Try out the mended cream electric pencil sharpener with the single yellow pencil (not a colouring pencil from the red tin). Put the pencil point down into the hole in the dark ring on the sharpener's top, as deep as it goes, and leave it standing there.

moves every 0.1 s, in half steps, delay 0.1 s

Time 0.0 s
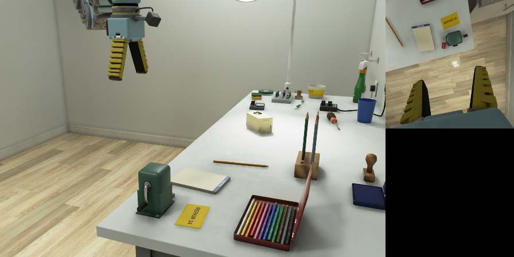C517 R463531463500600500465500406092e445467517

hold
R500494500
R500482500e500482500
R500466498e498466500
R500452498e496456498
R500450500e494452498
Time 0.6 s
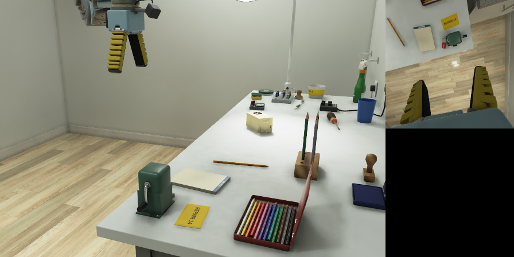C517 R463525463500600500465500406092e445463517

R502458500e498458498
R500460500e500460500
R500458500e500456500
R500458500e500458500
R500472500e506468502
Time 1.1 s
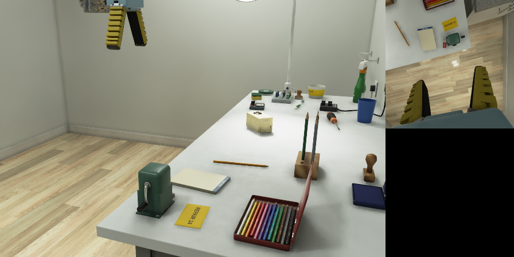C517 R463512463500600500465500406092e445450517

R500490500
hold
hold
R502496500
hold
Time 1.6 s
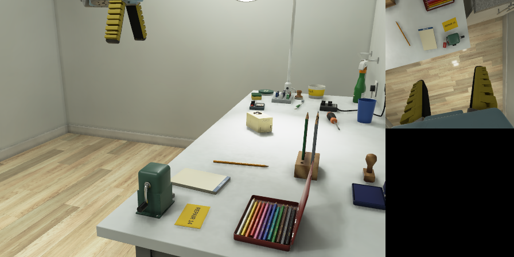C517 R463510463500600500465500406092e445446517

B500499500
B500491500
B500476500
B500461500
B500451500
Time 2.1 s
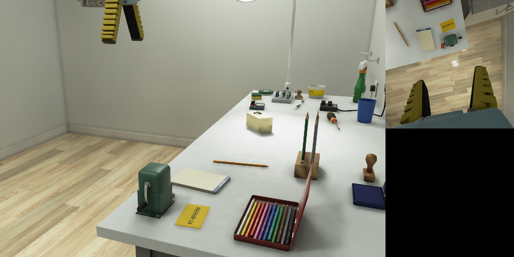C517 R461510457500600500465500406092e444446513

B500449500
B499454500
B499466500
B501483500
hold
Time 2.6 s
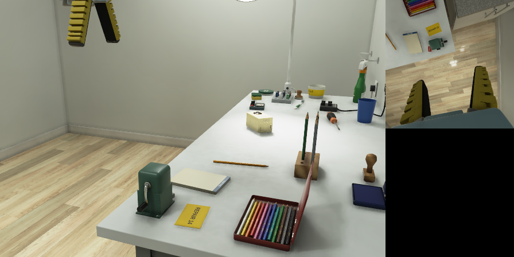C517 R452510434500600500465500406092e434446490

hold
hold
hold
hold
hold
R500514500
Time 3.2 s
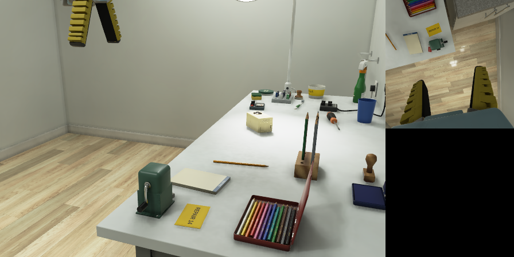C517 R453510435500600500465500406092e435446489

R500534500500500500496
R500562500
R500582500500500500497
R502596502
R504602502
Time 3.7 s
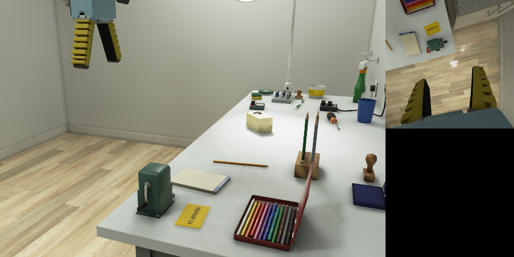C517 R453522435500600501465501406086e437454489

R510604505498498500500
R518600509498498500496
R529596517498498500500
R539592524498498500497
R556578531
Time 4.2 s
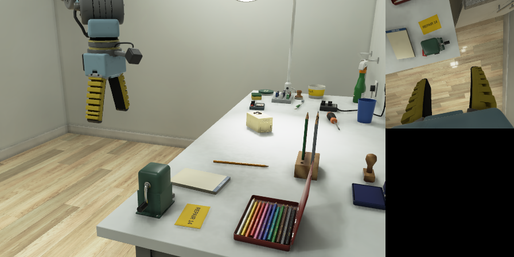C517 R457550438500600501466501406083e441473491

R564568543500498500500
R571556550
R575544554498498498496
R579532558498496498500
R577526564500496500497
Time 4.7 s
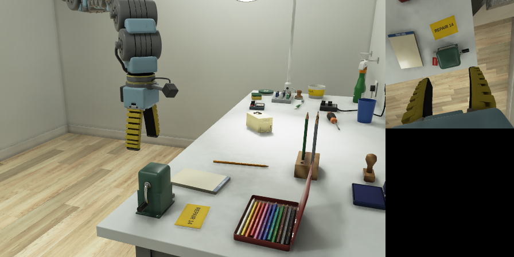C517 R475567449500600500468500405076e453481498

R574520566
R574518568500498500500
R572514570
R568516575500498500496
R566514577
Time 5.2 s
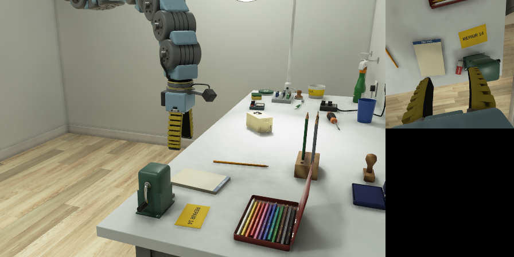C517 R495573468500600500470500404074e469478509

R562516579500498500497
R560514581
R558512583500498498500
R557514585500496498500
R553516585502496500495
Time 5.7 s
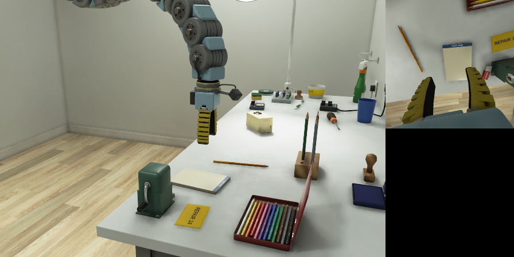C517 R513578490500600499472499404068e482476522

R549522588
R545526586500498500500
R536530576500496500500
R527532563500496500496
R516528539
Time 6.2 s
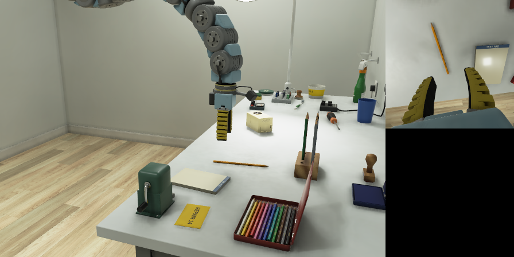C517 R526584513499600500475500403064e493478537

R509520520502498498500
R504510504
R500504498
hold
hold
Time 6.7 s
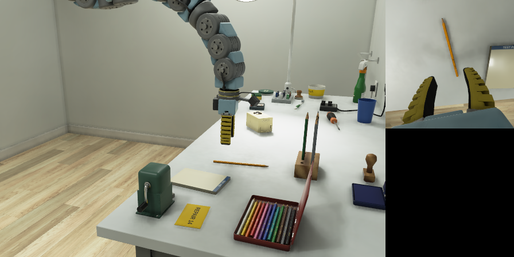C517 R528589519500600500477500403061e495483540

R502516492498498500488
R501534484498498500477
R497554484
R499560484500500500481
R500556492
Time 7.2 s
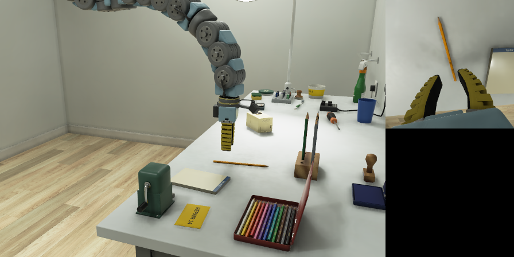C517 R528596516500600500477500403039e494492540

R500546496500500498487
R502534498
R500522498498500498490
R498514502
R500508500500500500500
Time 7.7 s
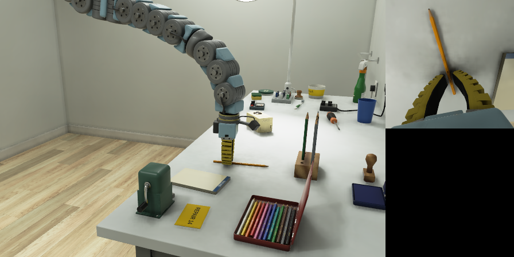C517 R528607515500600500478500403010e490508541

hold
R502504500500500500497
hold
R500502500
hold
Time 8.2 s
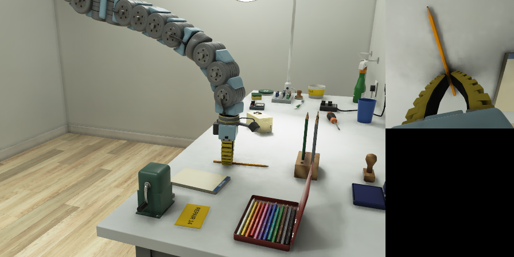C517 R528608515500600500477500403006e490510542

hold
hold
hold
Re497516512
Re495526520
Re491532518
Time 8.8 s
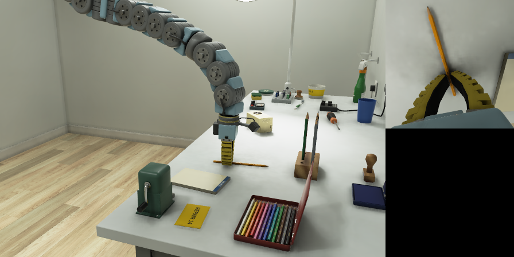C517 R528607515500600500478500403005e490510542

R498504500500500500503e489530511
Re484532509
Re484530505
R498504500498500500497e486528503
Re486526499
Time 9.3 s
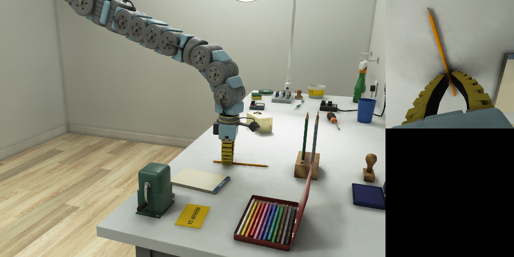C517 R529607515500600500478500403009e487518545

hold
R498504500500500500503
hold
R500502500502500500497
hold
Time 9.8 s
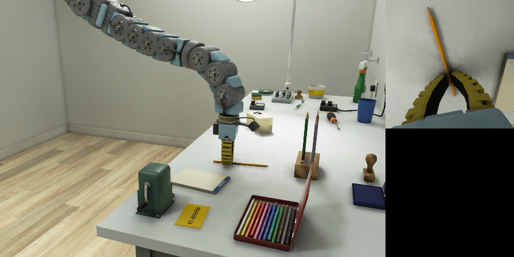C517 R529607515500600499478499403008e484522546

hold
hold
hold
R496504502
R496502502
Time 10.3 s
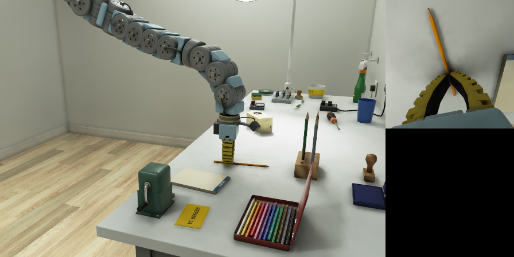C517 R529607514500600500478500403002e485520545

hold
hold
R498502500500500500494
hold
hold
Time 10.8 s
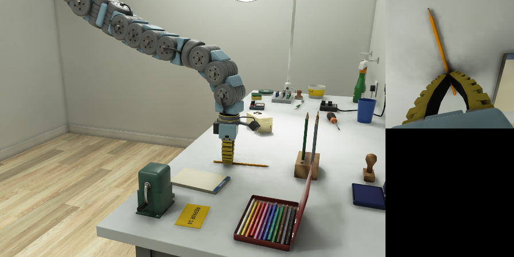C517 R529607515500600500478500402000e485521545

R496506500
R486508503
R472510505
R454510510500502502500
R448510511
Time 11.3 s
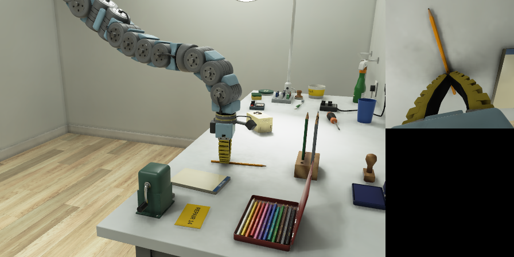C517 R525606515501600499478500403000e480527547

R445510513
R443510513
R451510513
R462510510502500502511
R478508505e480508495
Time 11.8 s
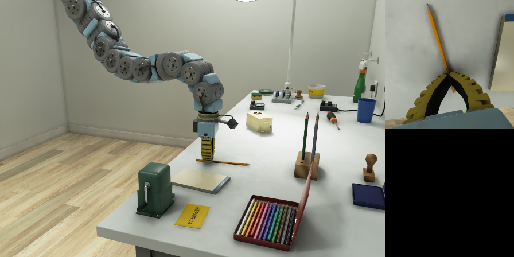C517 R512606518501600499477499403000e464539549

R490504503e494498494
Re500496498
hold
R514498497500500500497
R530498494
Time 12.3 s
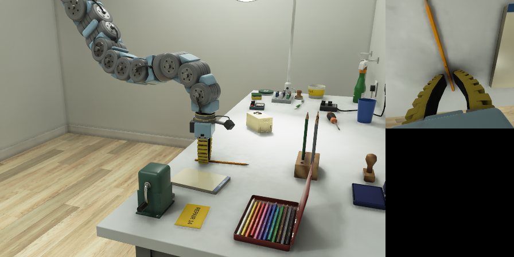C517 R510607519500600500477500403018e462540549

R546498490
R548498490
R542498492
R542498492498498500492
R522502497
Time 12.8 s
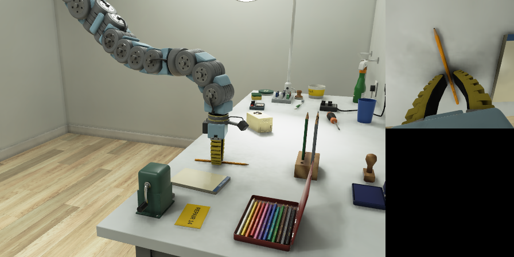C517 R522607516500600500477500403013e474532547

R508504500
R496506500
hold
hold
hold
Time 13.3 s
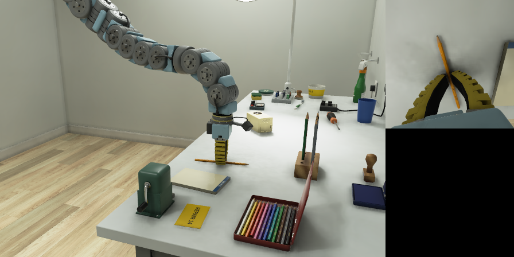C517 R524607516500600500478500403008e478529548

hold
R496502502
hold
R498504500
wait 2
R500502504500494500500
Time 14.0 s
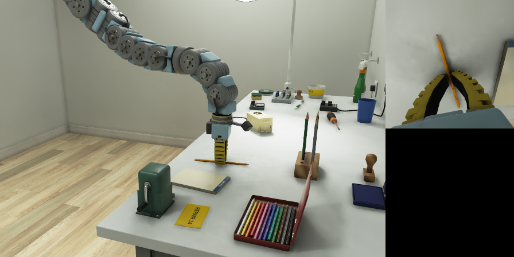C517 R523607516500600500478500403008e477530548

R500502506500484500500
R503504512500474500500
R503504516500468500500
R503502520500466500500
R503502518502466500500
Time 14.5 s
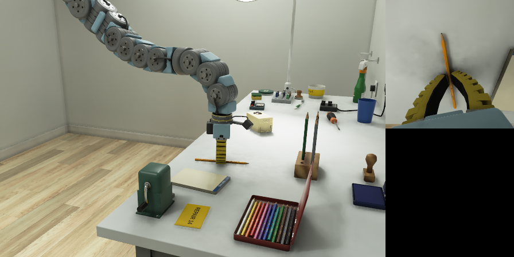C517 R523607518500600499495499400008e476531549

R503502518502464500500
R501502522500464500500
R499504526500464500500
R497504528502464500500
R494504530502466502500
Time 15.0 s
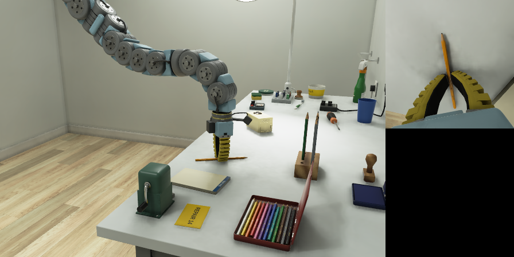C517 R524607523500600499528499404008e475535552

R492504532500470502500
R490502537500490500500
R486504543502512500500
R481504551502514500500
R475504561
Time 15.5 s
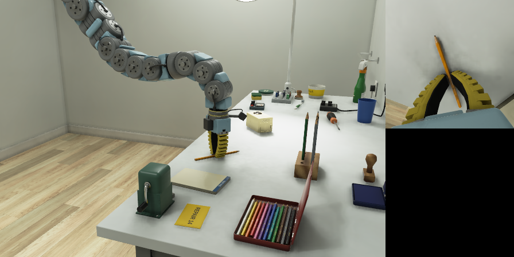C517 R521607532500600499542499409008e470540558

R477504557
R482504543
R491504524
hold
hold
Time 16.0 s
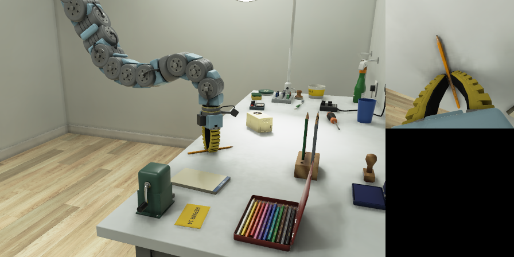C517 R516607544501600499539498408008e463546565

R500504504
Re500494498
Re500488498
R500506504e500484502
Re500480504
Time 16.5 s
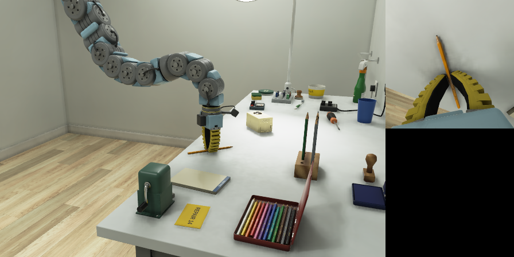C517 R516607544500600499539499408008e463544565

R500504504500500500497e500478504
R500504504500500500507e500476504
Re502476504
Re502480504
R498502500e500486502
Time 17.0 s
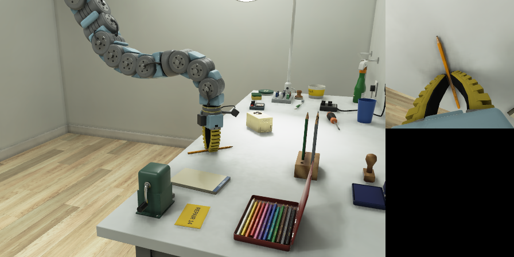C517 R516608544500600500539500408008e464538566

Re500490500
hold
hold
hold
R494504506500506500500
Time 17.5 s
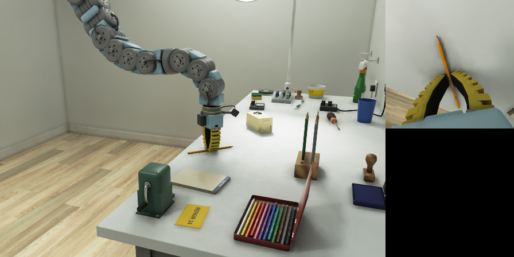C517 R516607544500600500539500408007e464535566

R491502515500514500500
R487502527502524500500
R488502537502530500500
R485504551502530502500
R483504565502530502500
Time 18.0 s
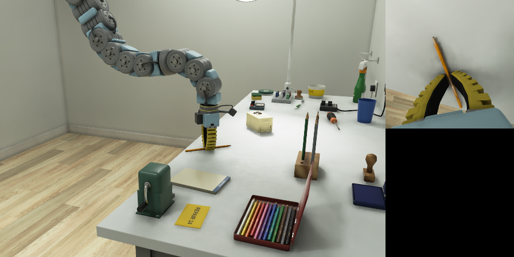C517 R514607549501600499524499403008e460538570

R486504569500530500500
R488504573502530500500
R492504577502530500500
R496504574502530502500
R500504574502530502500
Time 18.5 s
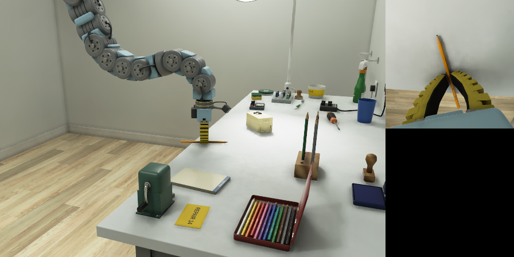C517 R511607567501600499496499400008e456543583

R504504574502528500500
R505504562502522500500
R506504546502516500500
R503504528502502500500
R501504514502490500500
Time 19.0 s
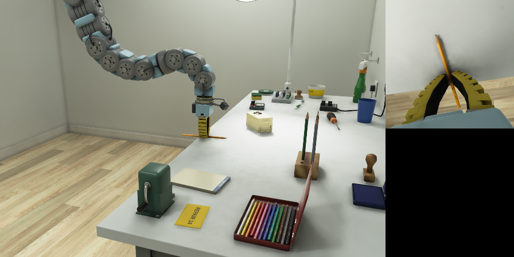C517 R512607582500600499474499404008e456543595

R500504506502490500500
hold
hold
R500502504500498500519
R500500504500498498500
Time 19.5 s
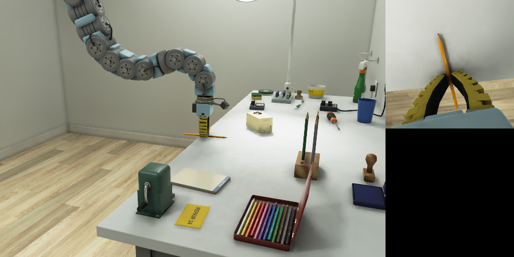C517 R512607583500600500478500402008e456543595

R500496502497500488500
R498494498495502478500
R494492500494500470500
R492490500492500466500
R488492501490502464500
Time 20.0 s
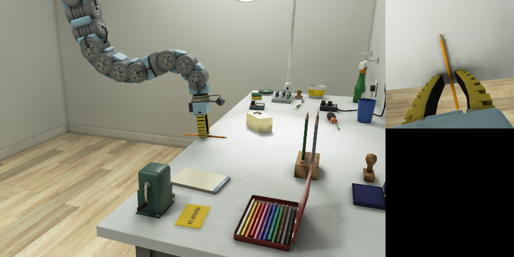C517 R511606584514599497478500402028e447547598

R486492501490502462500
R484494501492500460500
R482496503492500460500
R482498503490502462500
R482498503490502462500
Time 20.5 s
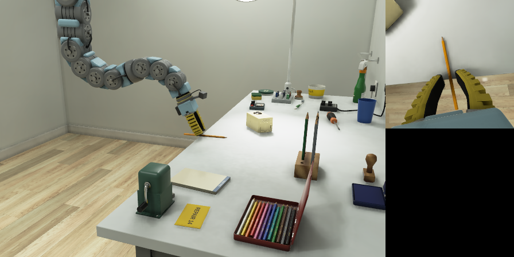C517 R507604585546588489477500403028e422554603

R482500501490500460500
R482502501490500460500
R482504503490500460500
R486506503490502460500
R486512501490502462500
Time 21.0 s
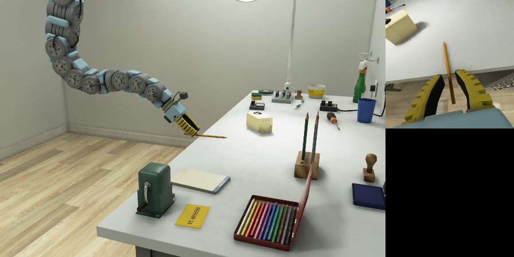C517 R502604586573566482476500403028e399560609

R490510503492500462500
R496512500495500472500
R496514500495500482500
R500508500
hold
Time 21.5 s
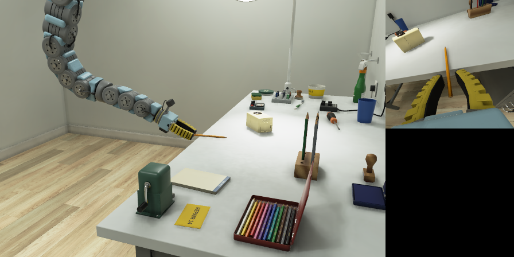C517 R500608586587543477475500403028e390564614

hold
R502500500500500500472
hold
hold
R500500498
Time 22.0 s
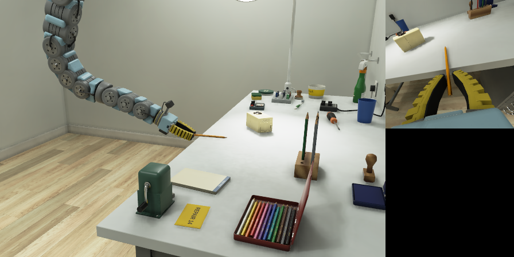C517 R500608586588542477475500403007e390565614

hold
hold
hold
hold
R500488500
R500474500
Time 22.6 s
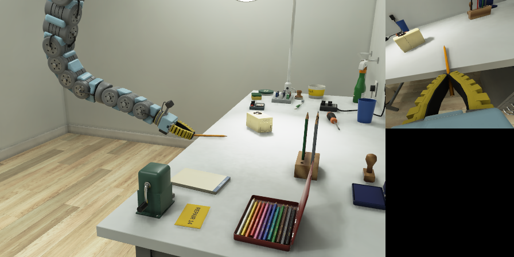C517 R500608586588542477475500403000e390565614

R500456500500500502500
R500442500
R500434500502500504500
R500436500502500508500
R502434500502500508500
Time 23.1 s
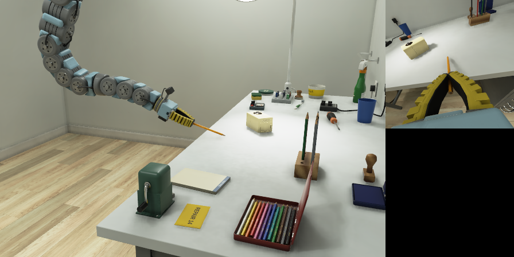C517 R499593586586545478475500403000e388561613

R502438500502500508500
R502454500500500508500
R502470500500500504500
R502490500
hold
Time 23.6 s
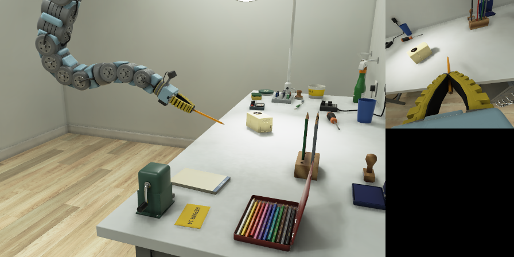C517 R499581586583551479476500403000e390555612

hold
R500498500
hold
hold
R502498500
R504498500
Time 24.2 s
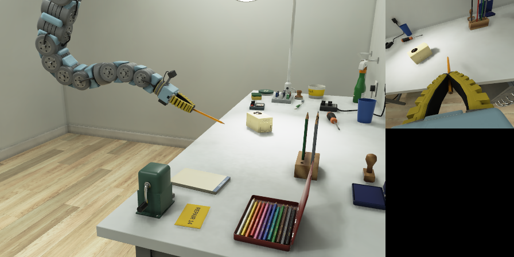C517 R500581586583551479475500403000e390555612

hold
hold
hold
R502492504504506502500
R507482510508512504500
R513472517514520503500
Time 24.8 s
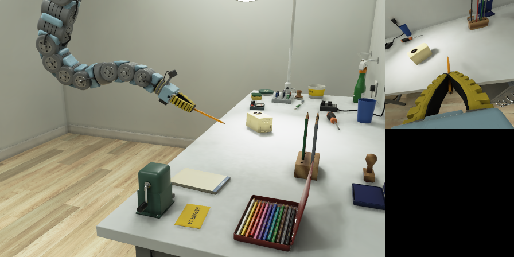C517 R500580586583552478474501404000e391555613

R517466521518526505500e550458583
R521464527520530507500e559446587
R524468529520530507500e563440585
R528468531520530507500
R532468530522530507500
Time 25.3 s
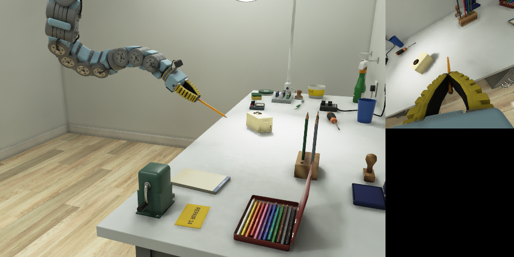C517 R505571593574560469451515414000e405543635

R536468530522528507500
R538472530520528507500
R542470528520530505500
R544472528522530505500
R544476528522528507500
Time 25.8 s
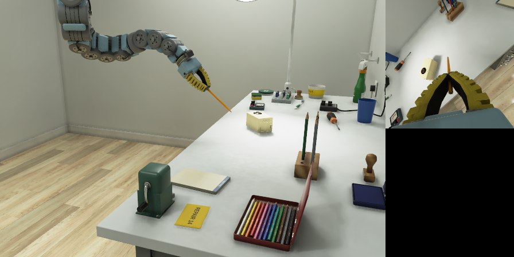C517 R515563601561571463429528436000e425527649

R546476528522528507500
R550478527522528507500
R549478525522528505500
R549480523522528505500
R549484523522528507500
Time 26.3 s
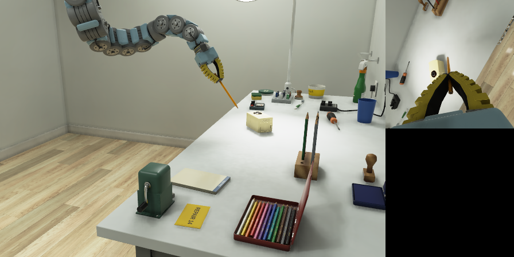C517 R528557609546581464413534465000e446518650

R551484523522528507500
R551486519524528505500
R551486519524528505500
R549490517524528507500
R549490515524528505500
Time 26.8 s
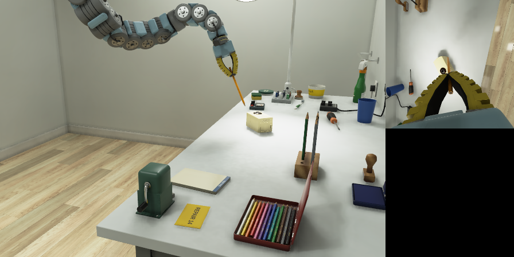C517 R542552615532590469406533497000e467508643

R547492514524528505500
R545496512524526505500
R544494508524526505500
R540498506526528505500
R538500504526530505500
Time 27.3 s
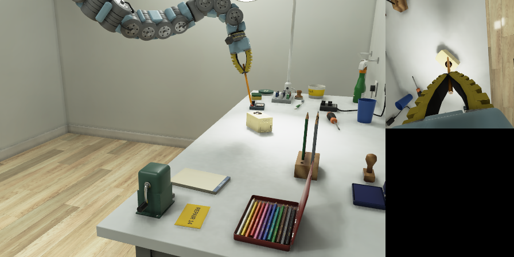C517 R555550618520596481408525529000e486498627

R536500502524528505500
R534500496524528505500
R530502494526528505500
R528502493524528503500
R522508491522528505500
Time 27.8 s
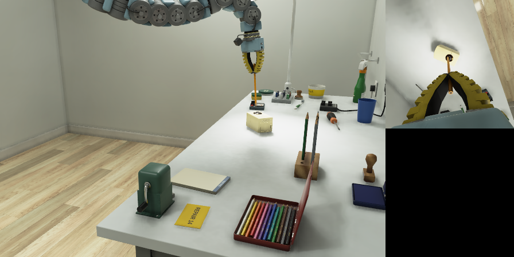C517 R564550617512599497419511558000e500488610

R518504491522526503500
R512504491518520501500
R506504494510512501500
R504500498
R502498498502500500500
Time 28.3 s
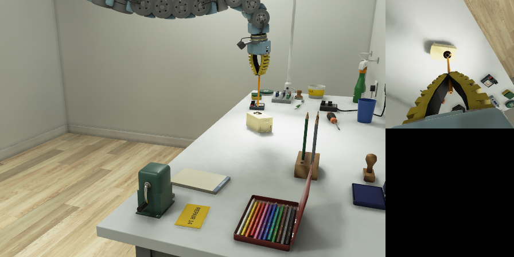C517 R568552614509599511433498575000e506484600

hold
hold
R500510502
R498518500498500500500
R498522500
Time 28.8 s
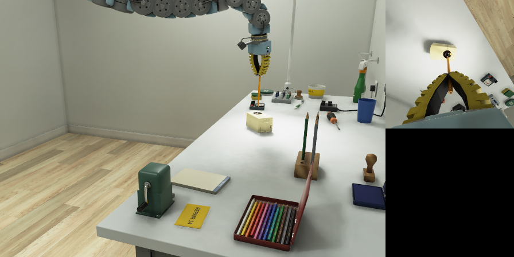C517 R568552614509599512433497575000e506484599

R500522502
R502522500
R502522500
R500524500
R498528500
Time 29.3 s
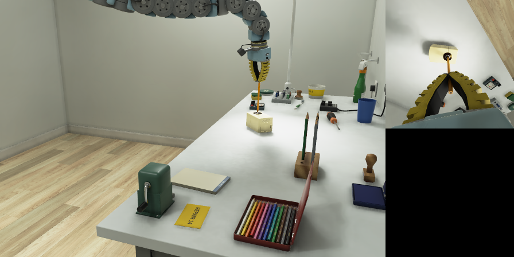C517 R568559614509599511434498575000e506486600

R500528500
R500522500
R500514500
R498514500
R502508500
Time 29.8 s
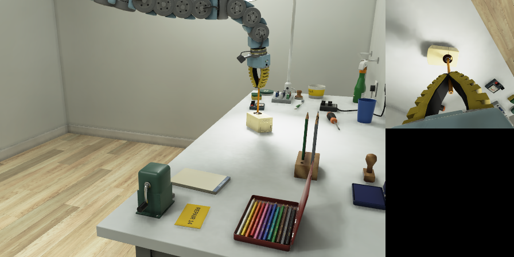C517 R568565614509599511433498575000e507487600

R500508500
hold
R496508502
hold
R498506500
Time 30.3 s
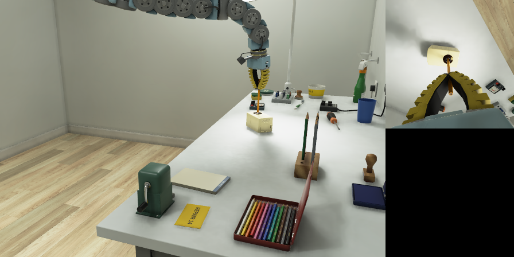C517 R569566614509599511433498575000e507487600

hold
hold
R498506502
hold
hold
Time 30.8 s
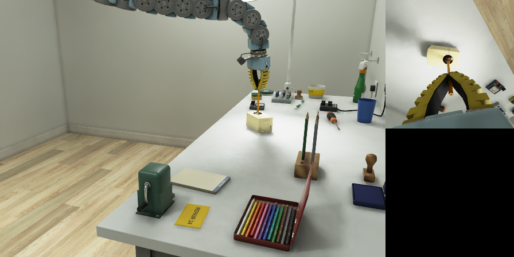C517 R568566614509599511433498575000e507487600

hold
R498504500
R498506500
hold
hold
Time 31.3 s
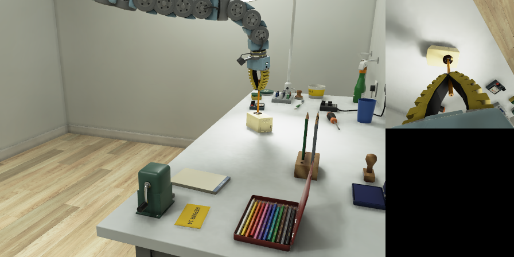C517 R568567614509599511433498575000e507487600

hold
R498506500
hold
hold
hold
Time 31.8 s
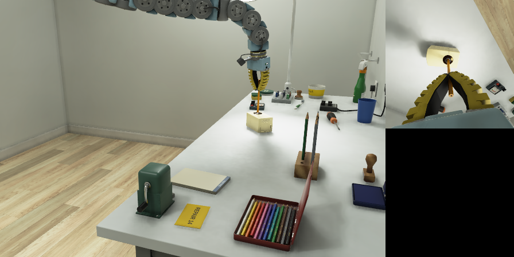C517 R568567614509599511433498575000e507488600

hold
R498506500
hold
hold
R498504502
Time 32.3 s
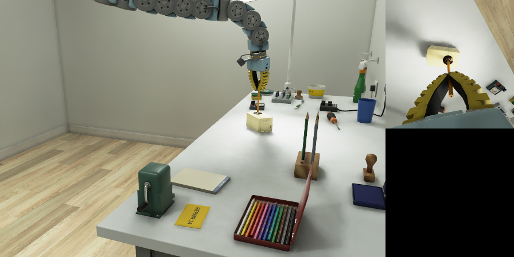C517 R568568614509599511433498575000e507488600

hold
R500504500
hold
R500504500
hold
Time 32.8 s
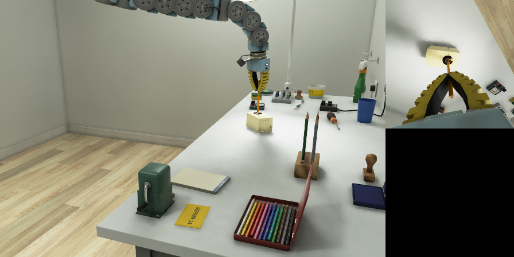C517 R568568614509599511433498575000e508487600

hold
R498504498
hold
hold
R500504498
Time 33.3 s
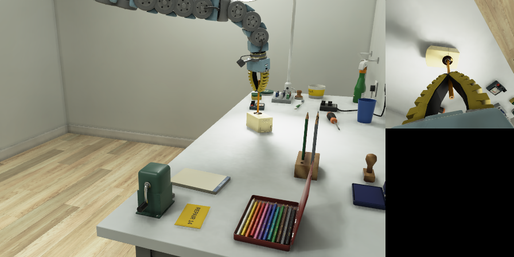C517 R568569614509599511433498575000e508488600

hold
hold
R498504500
hold
hold
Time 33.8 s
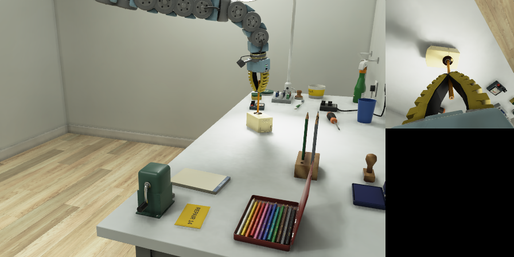C517 R568569614509599511433498575000e508487600

R500504500
hold
R498504500
R498504500
hold
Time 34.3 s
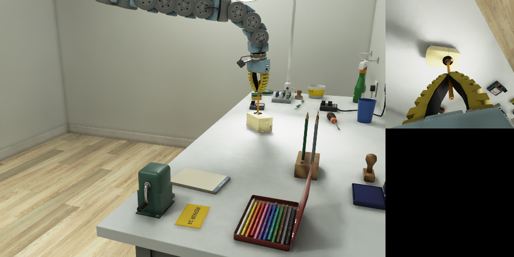C517 R568569614509599511433498575000e508487600

R500504500
hold
hold
R498504502
hold
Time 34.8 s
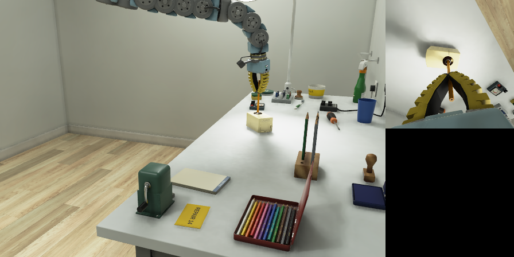C517 R568570614509599511434498575000e508487600

R500504500
R500504500
hold
R498506502
hold
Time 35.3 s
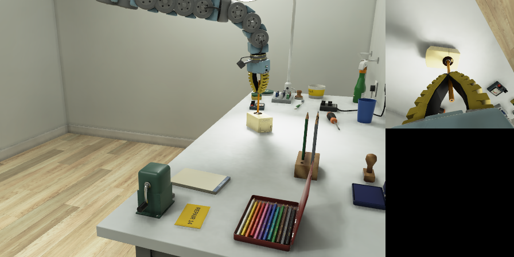C517 R568570614509599511434498575000e508487601

hold
hold
R498506500
hold
hold
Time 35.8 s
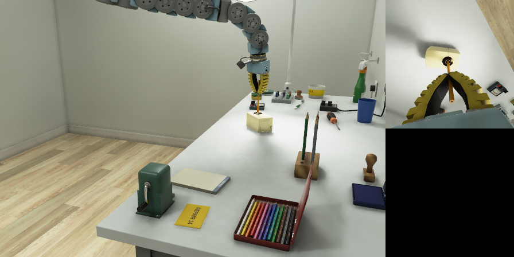C517 R568570614509599511433498575000e508488601

hold
hold
R500502500
hold
hold
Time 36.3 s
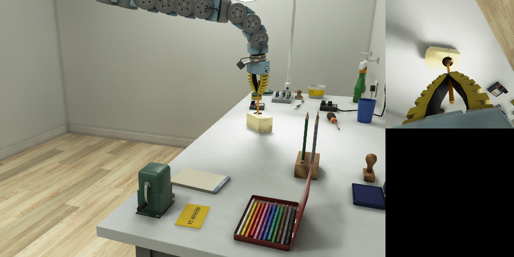C517 R568571614509599511433498575000e508488601

hold
hold
hold
hold
hold
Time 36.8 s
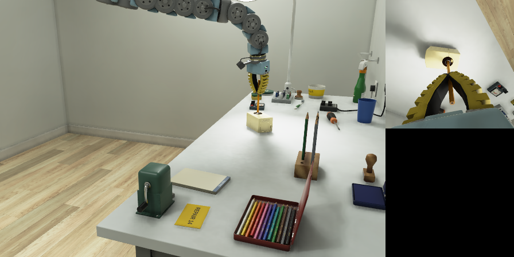C517 R568571614509599511433498575000e508488601

hold
hold
hold
hold
hold
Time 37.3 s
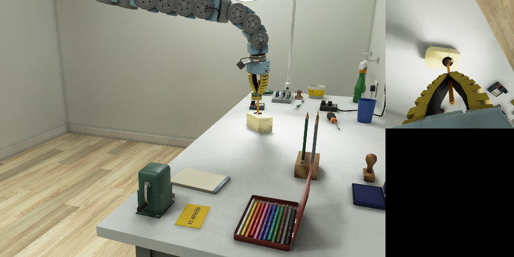C517 R568571614509599511433498575000e508488601

hold
hold
hold
hold
hold
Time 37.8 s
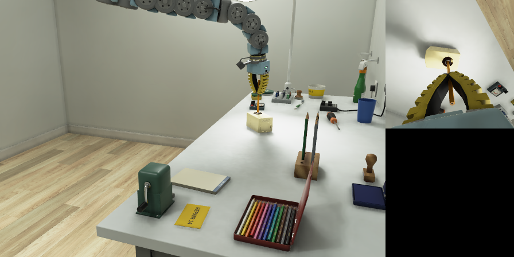C517 R568571614509599511434498575000e508488601

R500502500
R500504500
hold
hold
R500504500
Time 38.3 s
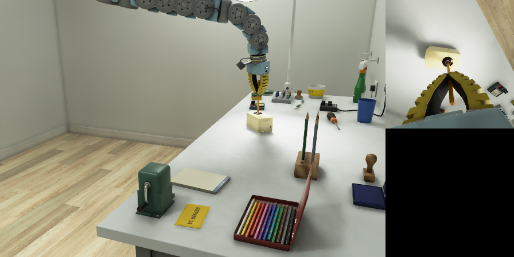C517 R568571614509599511433498575000e509488601

hold
hold
R498504500
hold
hold
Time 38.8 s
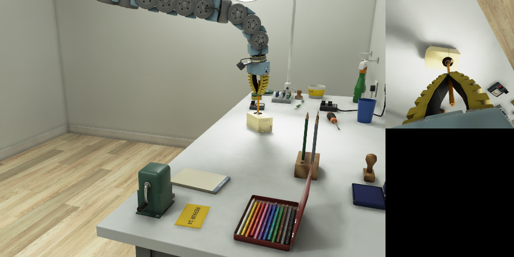C517 R568571614509599511433498575000e509488601

hold
R500504500
hold
hold
R498504500
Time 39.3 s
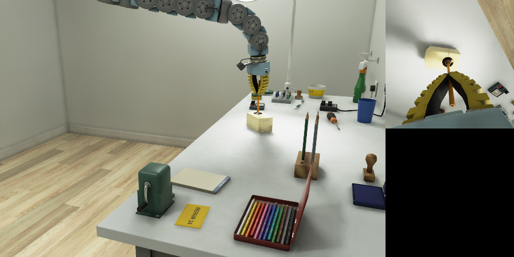C517 R568572614509599511433498575000e509488601

hold
hold
hold
hold
hold
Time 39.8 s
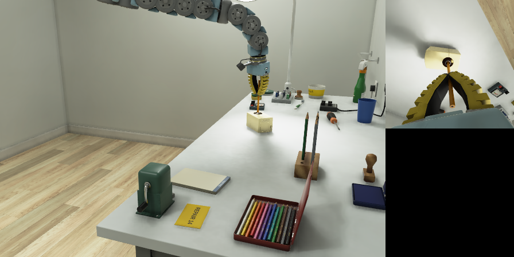C517 R568572614509599511433498575000e509488601

hold
hold
hold
hold
hold
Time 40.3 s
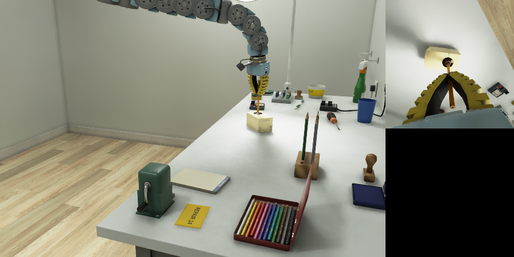C517 R568572614509599511433498575000e509488601

hold
hold
hold
hold
R500500500500500500531
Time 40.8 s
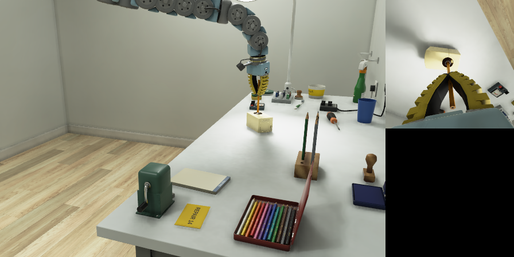C517 R568572614509599511433498575000e509488601

hold
hold
hold
R500500500500500500517
R500490500
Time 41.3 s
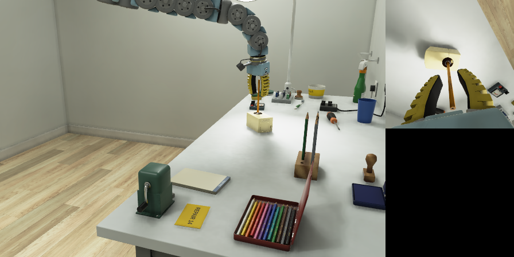C517 R568572614509599511433498575038e509488601

R500476500500500500514
R498456500
R494434500500500500509
R488424501
R478426501
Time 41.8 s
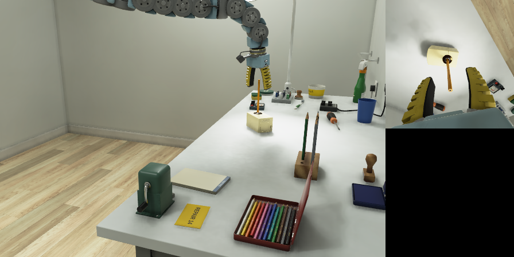C517 R568562614510599510434499575074e506486599

R466442502500500502509e468506508
R452470501e458508506
R446484499500498502509e452512510
R454490500e461514518
R466496502500500502500e473510517
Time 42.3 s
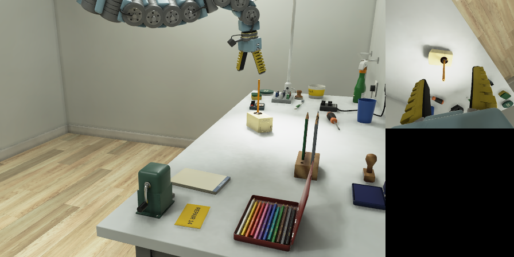C517 R558549614511599511434499575091e494489601

R482500499e488504509
Re498500502
hold
hold
hold
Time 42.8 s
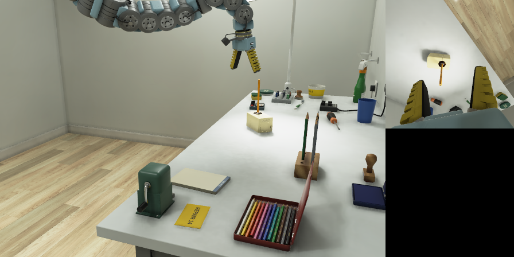C517 R553548614510599511434498575092e490491604

hold
hold
hold
hold
hold
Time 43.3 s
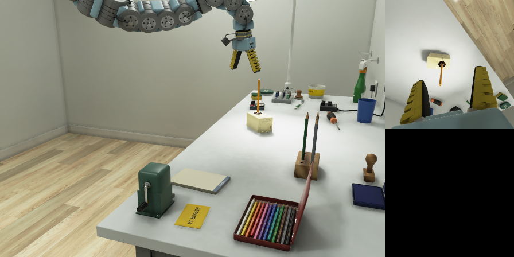C517 R553548614510599511434498575092e490491604

hold
hold
hold
hold
hold
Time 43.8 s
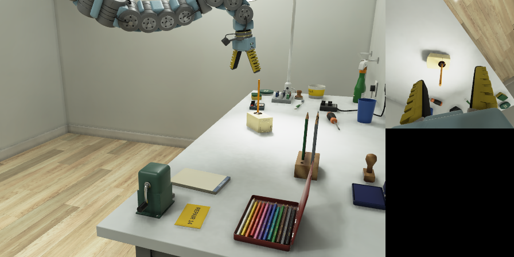C517 R553548614510599511434498575092e490491604

done
